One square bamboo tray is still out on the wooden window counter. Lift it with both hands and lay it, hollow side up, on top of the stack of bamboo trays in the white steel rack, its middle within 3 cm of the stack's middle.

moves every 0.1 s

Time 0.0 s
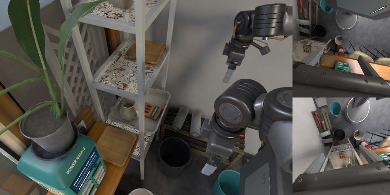C549 R585627396500600500463500407110e647565378 L545622306500600500463500407110e553555234

R500500500500500500460 L500500500500500500460
R500503502500499500460 L502503498500499499460
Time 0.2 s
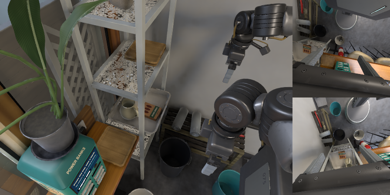C549 R585627396500600500463500407110e647565378 L545622306500600500463500407108e553555234

R500508504500498500460e502502503 L504508496500497497460
R499515508501496500460e503503503 L506515494500495494460
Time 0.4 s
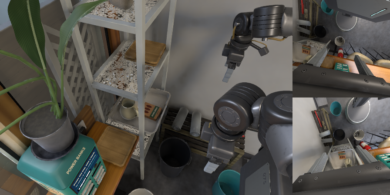C549 R586629397500600500465500406086e647566379 L546624305503600500466501406079e551556233

R499521512502494501460e504507509 L508522492500493492460
R499528515502493501460 L511527489499491490466
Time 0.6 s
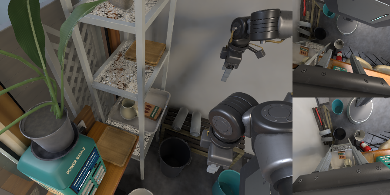C549 R585633399499600501469501405064e648567381 L548628303508600500470502405057e543558232

R499534519502491501460 L514531489499489488500
R500540521502489501472 L516533490499487487500
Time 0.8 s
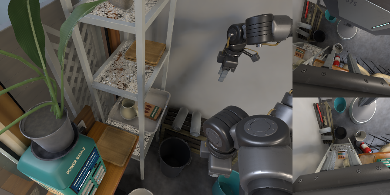C549 R585643404498600503477502403028e649571386 L552637300519598500481504402037e532562231

R501542522502489501500 L516533490499487486500
R502542521503489501500 L515532491500487486500
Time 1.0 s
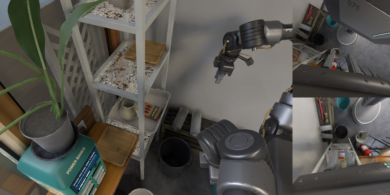C549 R586652409497600504485504401022e649576392 L555644298529596502491505401037e520569230

R503543519503489501500 L514531491500487486500
R505543517503490501500 L514529492499487486500
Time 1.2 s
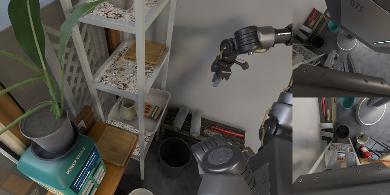C549 R586662413496600506494505400022e650582398 L558651296538592505502505400037e510577229

R507543516503490500500e503520517 L513527494499488486500
R509544516502490500500e503516513 L512526497499488486500
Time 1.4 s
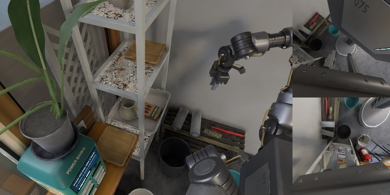C549 R588672417496600507501507400022e651587402 L561657295547588508511503401037e502585228

R510543515502491501500e506522515 L511525498499487487500
R511543512502491501500 L509524498500487487500
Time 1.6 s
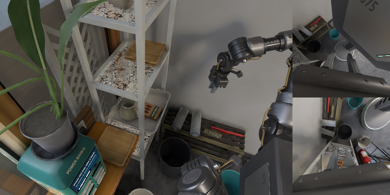C549 R590681420495600508508508401022e652591406 L564662295554583513522501402037e496593228

R513544511503491501500 L509523499500487486500e477536492
R513543510503491501500 L507522501499487486500
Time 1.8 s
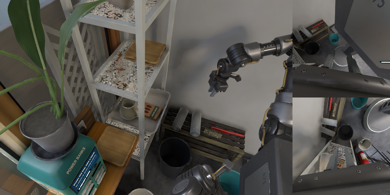C549 R593691423493599510515510402022e654599410 L565667295561577518531498405037e491601226

R513544508502491501500 L505521502499487487500
R513545507502491500500 L503521503499487487500
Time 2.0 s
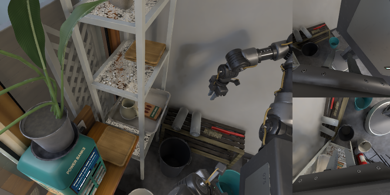C549 R596701424492599510522512403022e657606413 L566672296567571524540494409037e487609225

R513545506503491500500 L502519504500487486500
R511545504503490501500 L500519505500488486500
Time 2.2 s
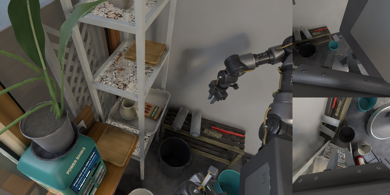C549 R599711426491599511529514405022e658612415 L567676297571563531548488413037e483618223

R509545501503489501500 L499518505500488487500
R505544498503489501500 L497517506499487487500
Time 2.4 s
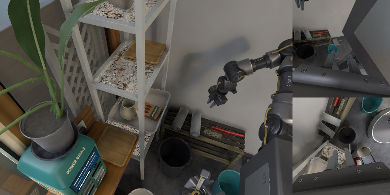C549 R600721426489599513537516408022e659617417 L566680298574556537554483418037e481628220

R500542495502489501500 L496516508499487487500
R493536492502488501500 L493515509500487487500
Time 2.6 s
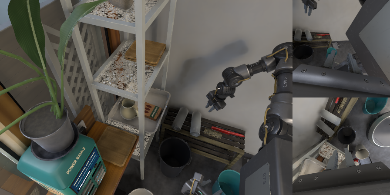C549 R600731424487598513545517412022e658623419 L566684300575549544560476424037e479637217

R485528488503488501500 L491515509500487487500e498537483
R475520483503489501500 L490515509499487486500
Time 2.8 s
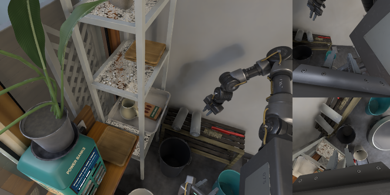C549 R597735422486598513550519416022e656630421 L564686302575543550564472428037e479645213

R466514479503489501500 L489515510499487486500
R461508477503489501500 L486514511500487486500
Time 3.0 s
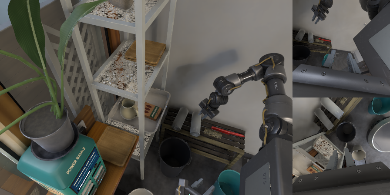C549 R588739417483598514559522422022e653641424 L561690304574534558567462437037e479654210

R459503478502490500500 L484514511500487487500
R461499479502491500500e465556504 L484513510499488488500
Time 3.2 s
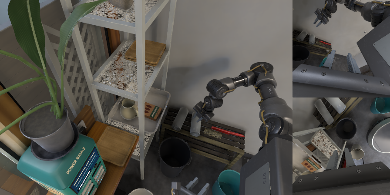C549 R578739412482597514565523427022e647655425 L557693307571527565569455444037e481662206

R467497483502493501500e464534502 L486510509499490490500
R471497485501494501500e466515503 L487509508500491491500
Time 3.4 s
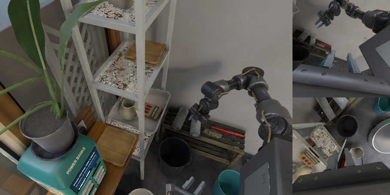C549 R571738408480597515568524431022e639663426 L554695309568522570570449449037e482667203

R471497484501495500500e461502505 L487509508500491491500
R470495483501495500500e458494505 L485510509500491490500
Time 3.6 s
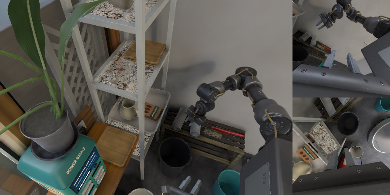C549 R565738405480597515571525434022e631664427 L551697311564518575569445454037e483672201

R468494483501494500500e457492503 L483510509500490490500
R465493482502494500500e453489502 L479512510499489489500
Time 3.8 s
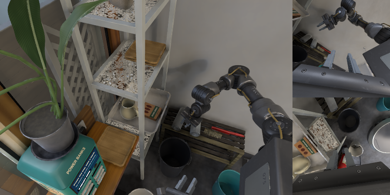C549 R560737402479597514573525437022e621662427 L549699313561514578568440458037e485677199

R461492480502493501500e448488497 L476513512499488487500
R458491478502493501500e446487494 L475514512500487487500
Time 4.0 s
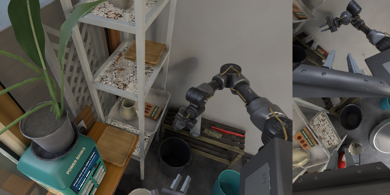C549 R549735397477596515577527442022e610659427 L542703316553508584564432466037e487681198

R458492478501493500500e447483491 L473514512500487487500
R457491478501493500500e450478490 L471514512499487486500
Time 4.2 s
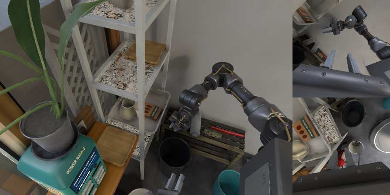C549 R539733392477596515580527446022e598656425 L536706319545503589560425472037e490687196

R458491478501493501500e453476486 L471515512499487486500
R458492478502492501500e453472483 L471515513500487487500
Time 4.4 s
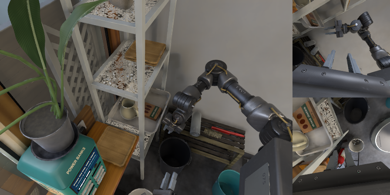C549 R530731387475596514583529451022e587651422 L529710321536499593554419478037e492691196

R458493478502492501500e454473479 L470516512500487487500
R458493479501492501500e459473477 L469517512499486487500
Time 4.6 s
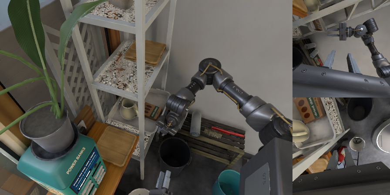C549 R523730384474596515585529456022e577644417 L524712324530497595550415482037e495696196

R457494478501493501500e463479476 L468516512499486487500
R457496478501494501500 L468517512499487486500
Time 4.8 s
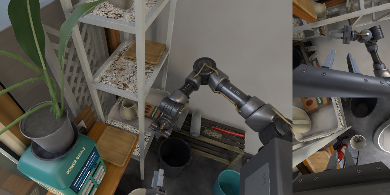C549 R514729379473595514587530461022e568639412 L517716326519496598542410488037e498700198

R458499479501495500500 L467518512499487486500
R459502479 L468518512499487487500
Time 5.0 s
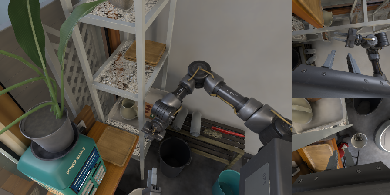C549 R502728373473595514588530465022e561639406 L508721330507495600531405493037e500704199

R461506480 L468518511499487487500e511514512
R466511482500500501500 L468518511499487487500e510514514
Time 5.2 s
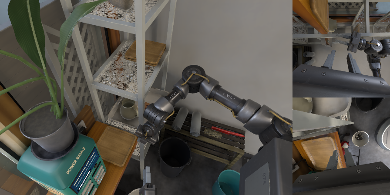C549 R493730369473595513589530465022e554641400 L501725332497495600522403496037e503708202

R471513486 L469519511499487487500e511514515
R478514490 L471518510499487488500e511514515
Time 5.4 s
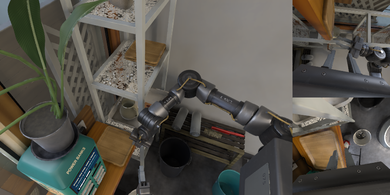C549 R487733366472595514588531465022e549643395 L494729335487497599512401498037e505711205

R484513492 L474516509500489489500e510511514
R489511494e493512491 L479515508500491491500
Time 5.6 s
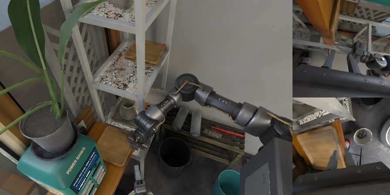C549 R485736365472595513588531465022e546645392 L490732336480498598506400499037e507713208

R492507497 L484513507499493494500
R496504498 L490511507499496496500
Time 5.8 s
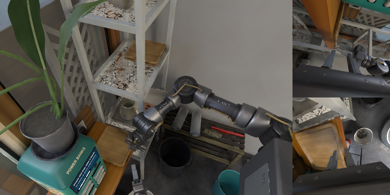C549 R483738364472595514588531465022e545648390 L485735338474500597500400500037e509715211

L495508507
L499504505
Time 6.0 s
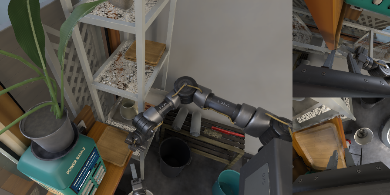C549 R483738364472595514588531465022e545648390 L485737340474500597500400500037e509716213

L500501502
hold
hold
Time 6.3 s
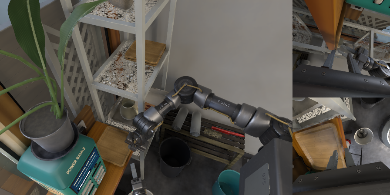C549 R483738364472595514588531465022e545648390 L485737340474500597500400500037e510716214

R499500500 L499500500
R498501501 L497502501
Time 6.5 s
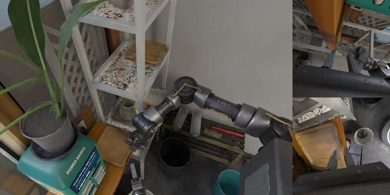C549 R482738364472595514588531465022e545648390 L484737340474500597500400500037e510716214

R498503501 L496503502
R498504502 L496503502
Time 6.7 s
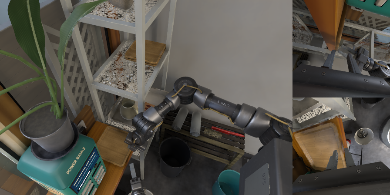C549 R482739364472595513588531465022e545648390 L483738340474500597500400500037e510716214

R497503502 L496503502
R497502501 L496503502
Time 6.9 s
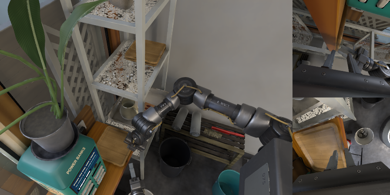C549 R481739365472595513588531465022e545649389 L482739341474500597500400500037e510716215

R498503501 L497503502
R499504501 L498504501
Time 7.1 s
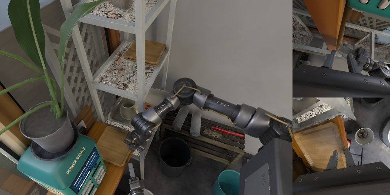C549 R481740365472595514588531465022e545650389 L482740341474500597500400500037e510716216

R500505500 L500505500
R500505500 L501505500
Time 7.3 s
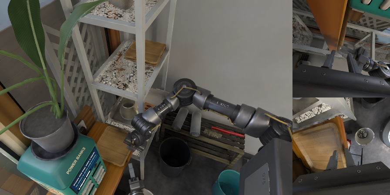C549 R481741365472595514588531465022e545650389 L482741341474500597500400500037e510716216

R500505500 L500505500
R500504499 L500505500
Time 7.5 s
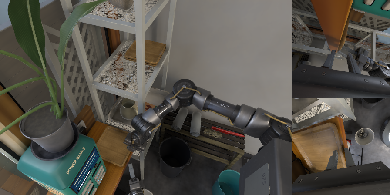C549 R481742365472595514588531465022e545651389 L482742341474500597500400500037e511717217

R500505499 L500505500
R500505500 L500504500
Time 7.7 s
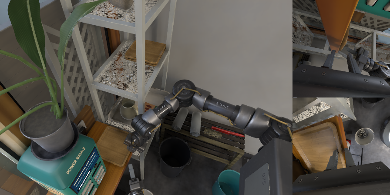C549 R481744365472595513588531465022e544652389 L482743341474500597500400500037e511717217

R500505500 L500504500
R500505501 L500505500
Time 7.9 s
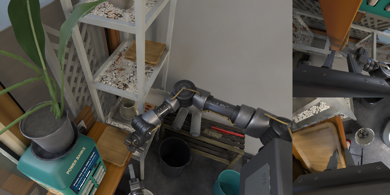C549 R481744365472595513588531465022e545652389 L482744341474500597500400500037e512717218

R500500500 L500498500
hold
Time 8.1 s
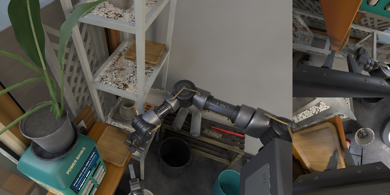C549 R481744365472595513588531465022e545652389 L482743341474500597500400500037e512718218

hold
L500500500
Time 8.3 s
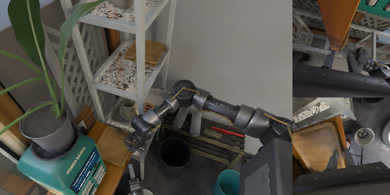C549 R481744365472595513588531465022e545652389 L482743341474500597500400500037e511717217

hold
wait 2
R500499501500500500478
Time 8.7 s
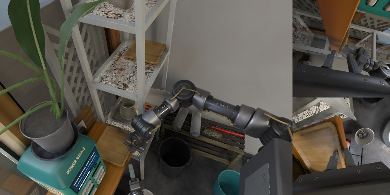C549 R481744365472595513588531465022e545652389 L482743341474500597500400500037e511717217

hold
R500500500
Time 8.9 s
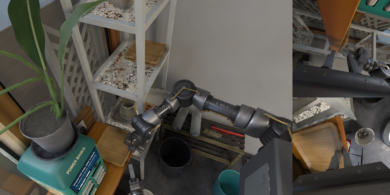C549 R481743365472595513588531465012e545652389 L482743341474500597500400500037e511717217

hold
R501501499
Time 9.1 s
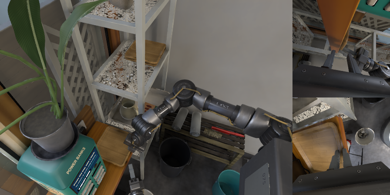C549 R481743365471595514588532465011e545652389 L482743341474500597500400500037e511717217

R505501498500500500500
R509501496501500502500
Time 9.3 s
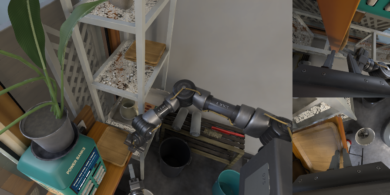C549 R481743365471595514588533465011e545652389 L482743341474500597500400500037e511717217

R515501494502500504500
R520501493502500506500
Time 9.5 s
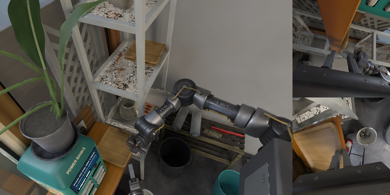C549 R484743364466593516586537465011e546652391 L482743341474500597500400500037e511717217

R522501492503500508500
R521501492503500508500
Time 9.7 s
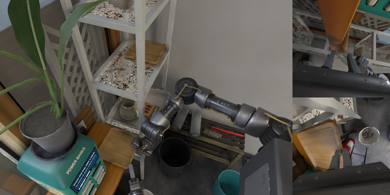C549 R488743362460590519583544466011e549653394 L482743341474500597500400500037e511717217

R516502493503500506500
R511502496502500504500 L500500500500500500462
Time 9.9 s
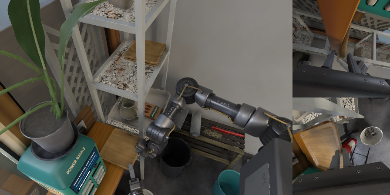C549 R491743361456587520581549467010e549654395 L482743341474500597500400500037e511717217

R506501498501499502500
hold
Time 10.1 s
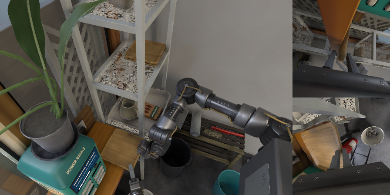C549 R493743360453586521580551468010e550655395 L482743341474500597500400500034e511717217

R500500500500500500500
hold
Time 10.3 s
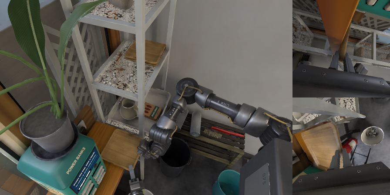C549 R493743360453586521580551468010e550655395 L482743341474500597500400500015e511717217

hold
hold
hold
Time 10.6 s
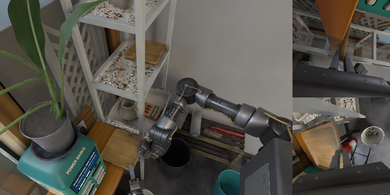C549 R493743360453586521580552468010e550655395 L482743341474500597500400500014e511717217

R501494499 L500493499
R502486498500501500500 L501485498
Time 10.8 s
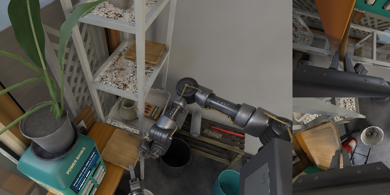C549 R494741360453586521580551468010e550654395 L482741341474501597500400501014e511717217

R504474494500502500500e494479496 L503474495501502500500
R509467489500504500500e488467488 L506467491501504500500
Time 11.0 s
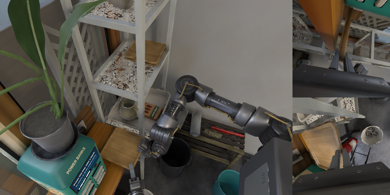C549 R495735358454586522579551466010e549650394 L483735340476501597499400501014e509715214

R514460483500505501500e484448477 L510459486501506501500
R518455479500506501500e484435468 L514455483501507501500
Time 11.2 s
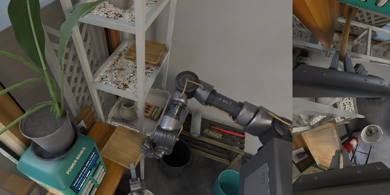C549 R498727355454585524577552462010e545640389 L485726337480501598500400501014e505711209

R521454478500507500500e488430460 L516453482501508500500
R523454478500508499500e494427454 L518453483501509500500
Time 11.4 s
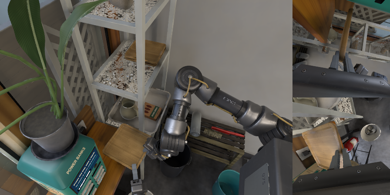C549 R503717350456585527574552458010e542625381 L489717333486501599499400501014e501706203

R524454480500508499500e502433456 L519453485501510500500
R525455482500509500500e510438459 L520454487501511501500
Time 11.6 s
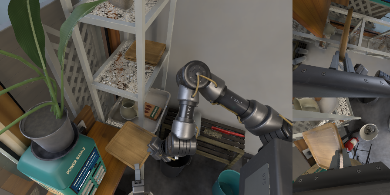C549 R508707345458585530571552453010e542610371 L493707329492501600499400501014e497700198

R527455484500510500500e517442463 L521454490501512501500
R529454487500511499500e523448471 L523454494502513500500
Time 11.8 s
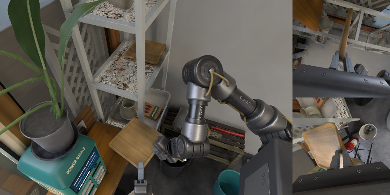C549 R514697342461585534567552447010e545597362 L497697327501501600500400501014e494694195

R530454491500513499500e528452477 L524454499501515500500
R532455495500515500500e536449476 L525454505501517500500
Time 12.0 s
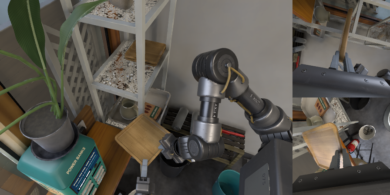C549 R520687340465585538561552440010e551587356 L502687327512501599500400501014e490688195

R532458501499517500500e540454482 L525456512501518501500
R532460505499518500500e539463493 L525459517501519500500
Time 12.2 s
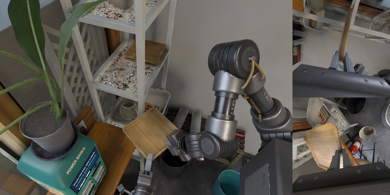C549 R526680340468585541555552434010e560576352 L506680329522501598500400501014e487681198

R531463511500518500500e537471502 L525462524501520500500
R528465517500518500500e537476509 L524464530501519500500
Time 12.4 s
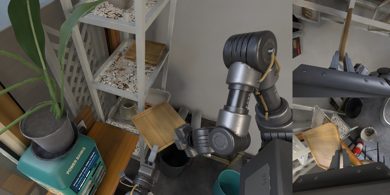C549 R534670343476585546542552426010e568570352 L513670336539501592500400501014e483674206

R526468524499516499500e538481517 L522467535501517500500
R524470529499514499500 L521469539501514500500
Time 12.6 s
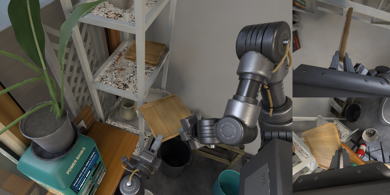C549 R539663349482586548533552421010e576566355 L518663344551501586500400501014e482669216

R521473536500511500500 L520472544501511500500
R517477541500507500500 L516476547501506500500
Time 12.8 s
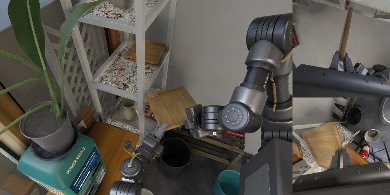C549 R544657357485586549528552419010e584563361 L522657353557501582501400501014e482664229

R511482547500502500500 L510481548501500499500
R504485551500497500500e532506541 L504485549501496499500
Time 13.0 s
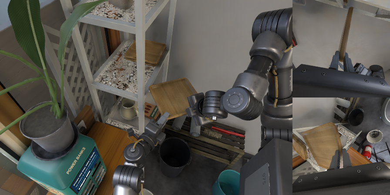C549 R546654367485586549528551419010e591563370 L524654364557501582501400501014e484661240

R498490553500493500500e530512543 L499489548502491499500
R493493553501490500500e527518544 L494492545502487499500
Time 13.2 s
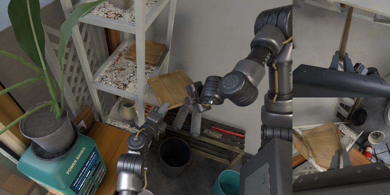C549 R545652379482586548533551421010e598566379 L524652374552501585500400501014e487659249

R488496552501487500500e524523544 L491495542502485499500
R484498552500485500500e523526543 L487497541501483500500
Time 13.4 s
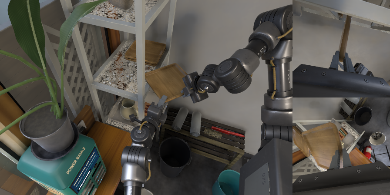C549 R542651390477586546542551425010e604571389 L522651383542501591500400501014e489658255

R481500551500484501500 L486499540501482500500
R479501549501484501500 L485500538502482499500
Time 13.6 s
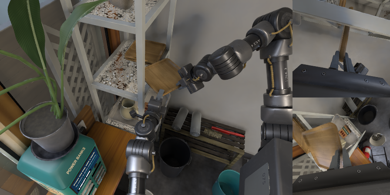C549 R539651399473586543549551429010e609577398 L519651390534502594501400501014e493658261

R479502545501485501500 L484501534502483499500
R479502540501486501500 L485502530502484499500
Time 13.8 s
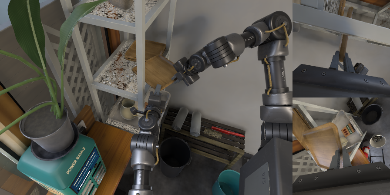C549 R534651411467586539558551437010e612583405 L516651400520501598501400501014e497658267

R481503534501488501500 L486503526502486499500
R483505529500490501500 L488505522502488500500
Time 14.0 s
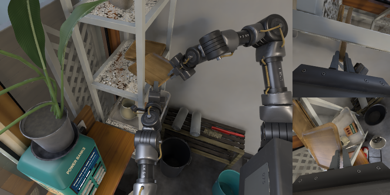C549 R530652419464586536564551443010e614588409 L513652405511501599500400501014e500659272

R486508522500492500500 L490507517501490500500
R489509516500494500500 L492509512501492499500
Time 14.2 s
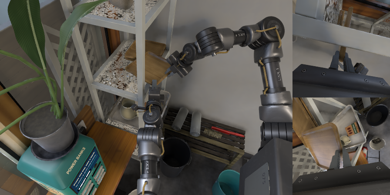C549 R528654422462586534567551446010e614591411 L512654408506501600500400501014e504659276

R493509509500496500500 L494509507501495499500
R496508504 L496507503501497499500
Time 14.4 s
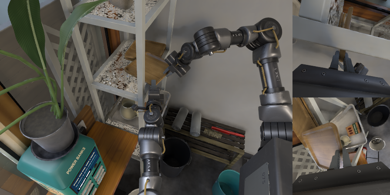C549 R527656425461586532569550448010e613593412 L511656410502501600500400501014e505660277

R498505500 L498504500
R500502499500500500500 L499501499
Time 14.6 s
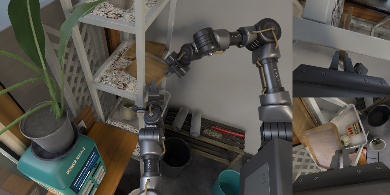C549 R526657425461586533569551448010e613594413 L510657410502501600500400501014e506661278

R500501499
hold
L499500499500499499500
hold
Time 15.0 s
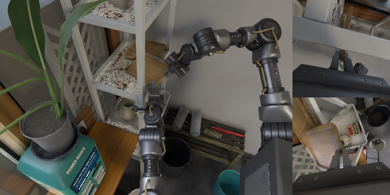C549 R526657425461586533569551449010e613594413 L511657410501501600499400501014e506662278

L499500499500499499516
hold
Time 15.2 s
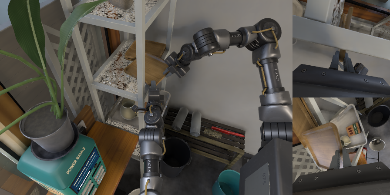C549 R526657425461586533569551449010e613594413 L510657410501501600499400501018e506662278

hold
L500500500
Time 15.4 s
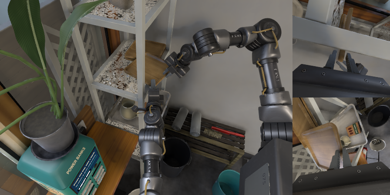C549 R526657425461586533569551448010e613594413 L510657410501501600499400501030e506662278

R500500502 L500500497e497498498
R499500506499499500500 L500500492e492497492
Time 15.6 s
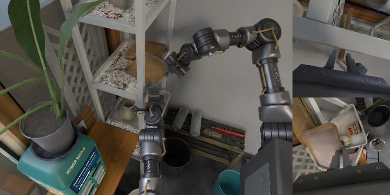C549 R526657426461586533569551448010e613594413 L510657409500501600499400501030e505662277

R499500512499498500500 L500500483e487502486
R499500518500497500500e504514509 L501500475
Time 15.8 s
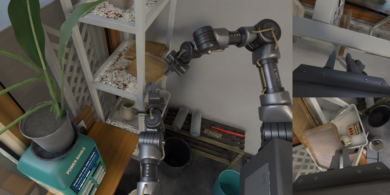C549 R526657429460586531570550450010e613595414 L510657405500501600498400501030e503662274

R498500523500496500500e504517511 L503501470
R497501527500495500500e504513508 L510504468
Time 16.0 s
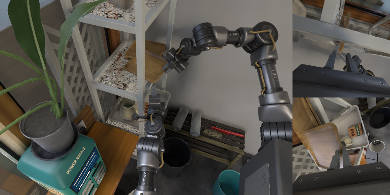C549 R526657434459586530572551453010e614599416 L511657398500501600498400501030e498663268

R498501529500495500500e503509505 L517506469
R499501529500495501500 L521508473
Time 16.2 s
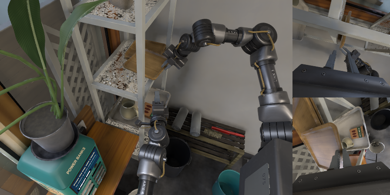C549 R525657440458586528574551456010e615601417 L515659391500501600498400501030e495666263

R498500530500495501500e499512506 L521508478
R498500531500496500500e496511505 L519507483
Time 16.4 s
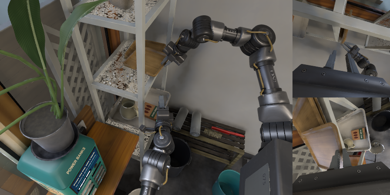C549 R525657447456586526576551459010e615603418 L520660386500501600498400501030e494669259

R497501530500496500500 L514505488
R497501530500495501500 L510504491
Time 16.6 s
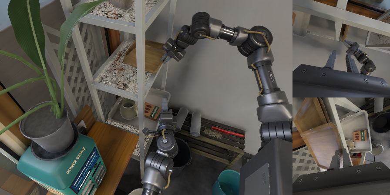C549 R524657453455586524577551462010e613605419 L522661384500501600498400501030e493670258

R497501529501495501500e492508503 L505503494
R497501528501496500500e488508502 L503501498
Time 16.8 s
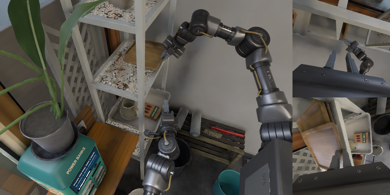C549 R524657460454586522578551465010e612606420 L523662383500501600498400501030e493671257

R497500526501497500500
R497500523501497501500
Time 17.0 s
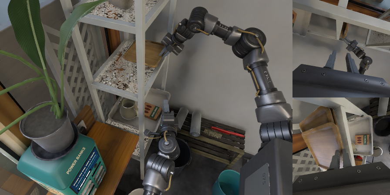C549 R523657465454586521579551467010e608607420 L524662383500501600498400501030e493671257

R497501519
R498500515
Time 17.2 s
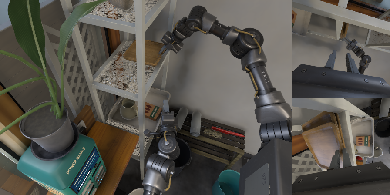C549 R523657468453586521580552468010e606608419 L524662383500501600498400501030e493671257

R498500512
R497500509
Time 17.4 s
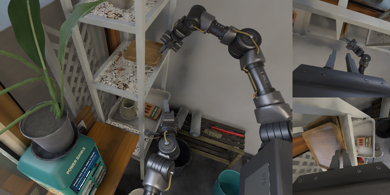C549 R523657471453586521579552468010e604608419 L524662383500501600498400501030e493671257

R498500506
R500500503500500500500
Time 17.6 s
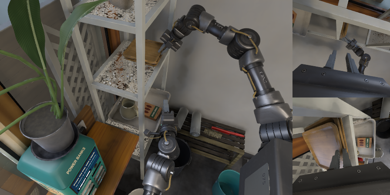C549 R522657472453586521579552468010e602608419 L524662383500501600498400501030e493671257

R500500501 L500500500
hold
hold
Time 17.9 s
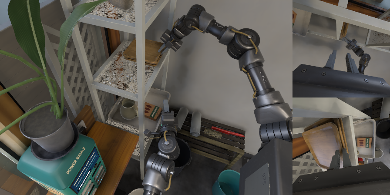C549 R522657472453586521580552468010e602608418 L524662383500501600498400501030e493671257

R500501500500501500511
hold
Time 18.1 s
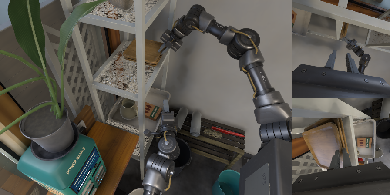C549 R522657472453586521579552468010e602608418 L524662383500501600498400501030e493671257

hold
hold
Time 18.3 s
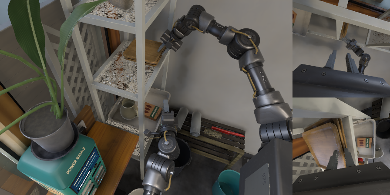C549 R522657472453586521579552468021e602608419 L524662383500501600498400501030e493671257

R501496499
R504491497
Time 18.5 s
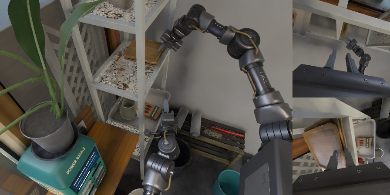C549 R523656472453586522579552468021e602607418 L523662383500501600498400501030e493671257

R510484494
R518477492
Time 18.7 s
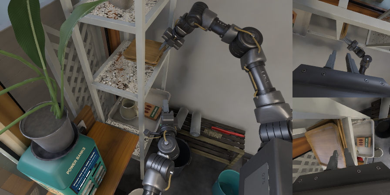C549 R525652471453586522579552468021e604606418 L523662383500501600498400501030e493671257

R526476489
R533481486
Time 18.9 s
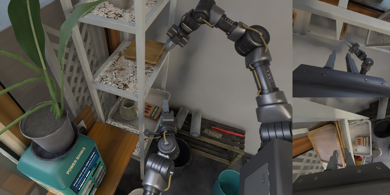C549 R530648469453585522579552468021e610604418 L523662383500501600498400501030e493671257

R534488486
R530493489
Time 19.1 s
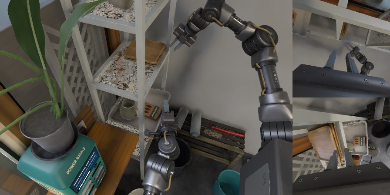C549 R539644465453585522579552468021e618604419 L524662383501501600498400501030e493671257

R522496492
R515497493
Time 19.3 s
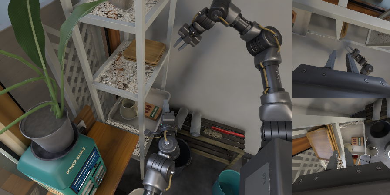C549 R544644464453585522579552468021e624606420 L524662383501501600498400501030e493671257

R508498495
hold
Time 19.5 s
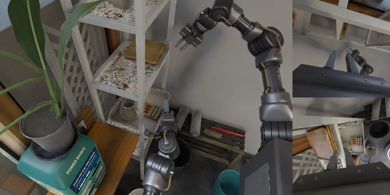C549 R545643463453585522579552468021e626606420 L523662383500501600498400501030e493671257

hold
R500500500
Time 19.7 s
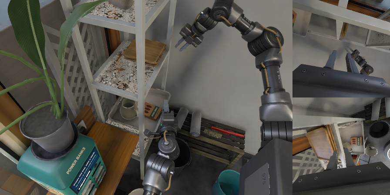C549 R545643463453586522579552468021e626606420 L523662383500501600498400501030e493671257

hold
hold
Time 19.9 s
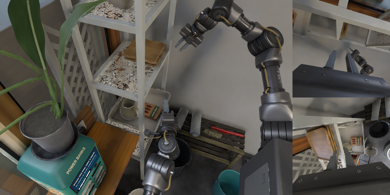C549 R545644463453586522579552468021e626606420 L523662383500501600498400501030e493671257

hold
hold
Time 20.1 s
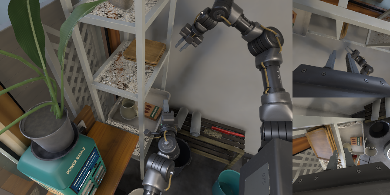C549 R545643463453586522579552468021e626606420 L524662383500501600498400501030e493671257

hold
hold
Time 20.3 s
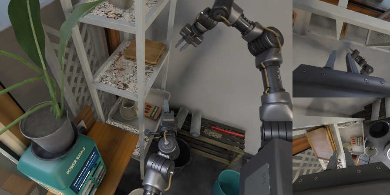C549 R545643463453586522579552468021e626606420 L524662383500501600498400501030e493671257

done
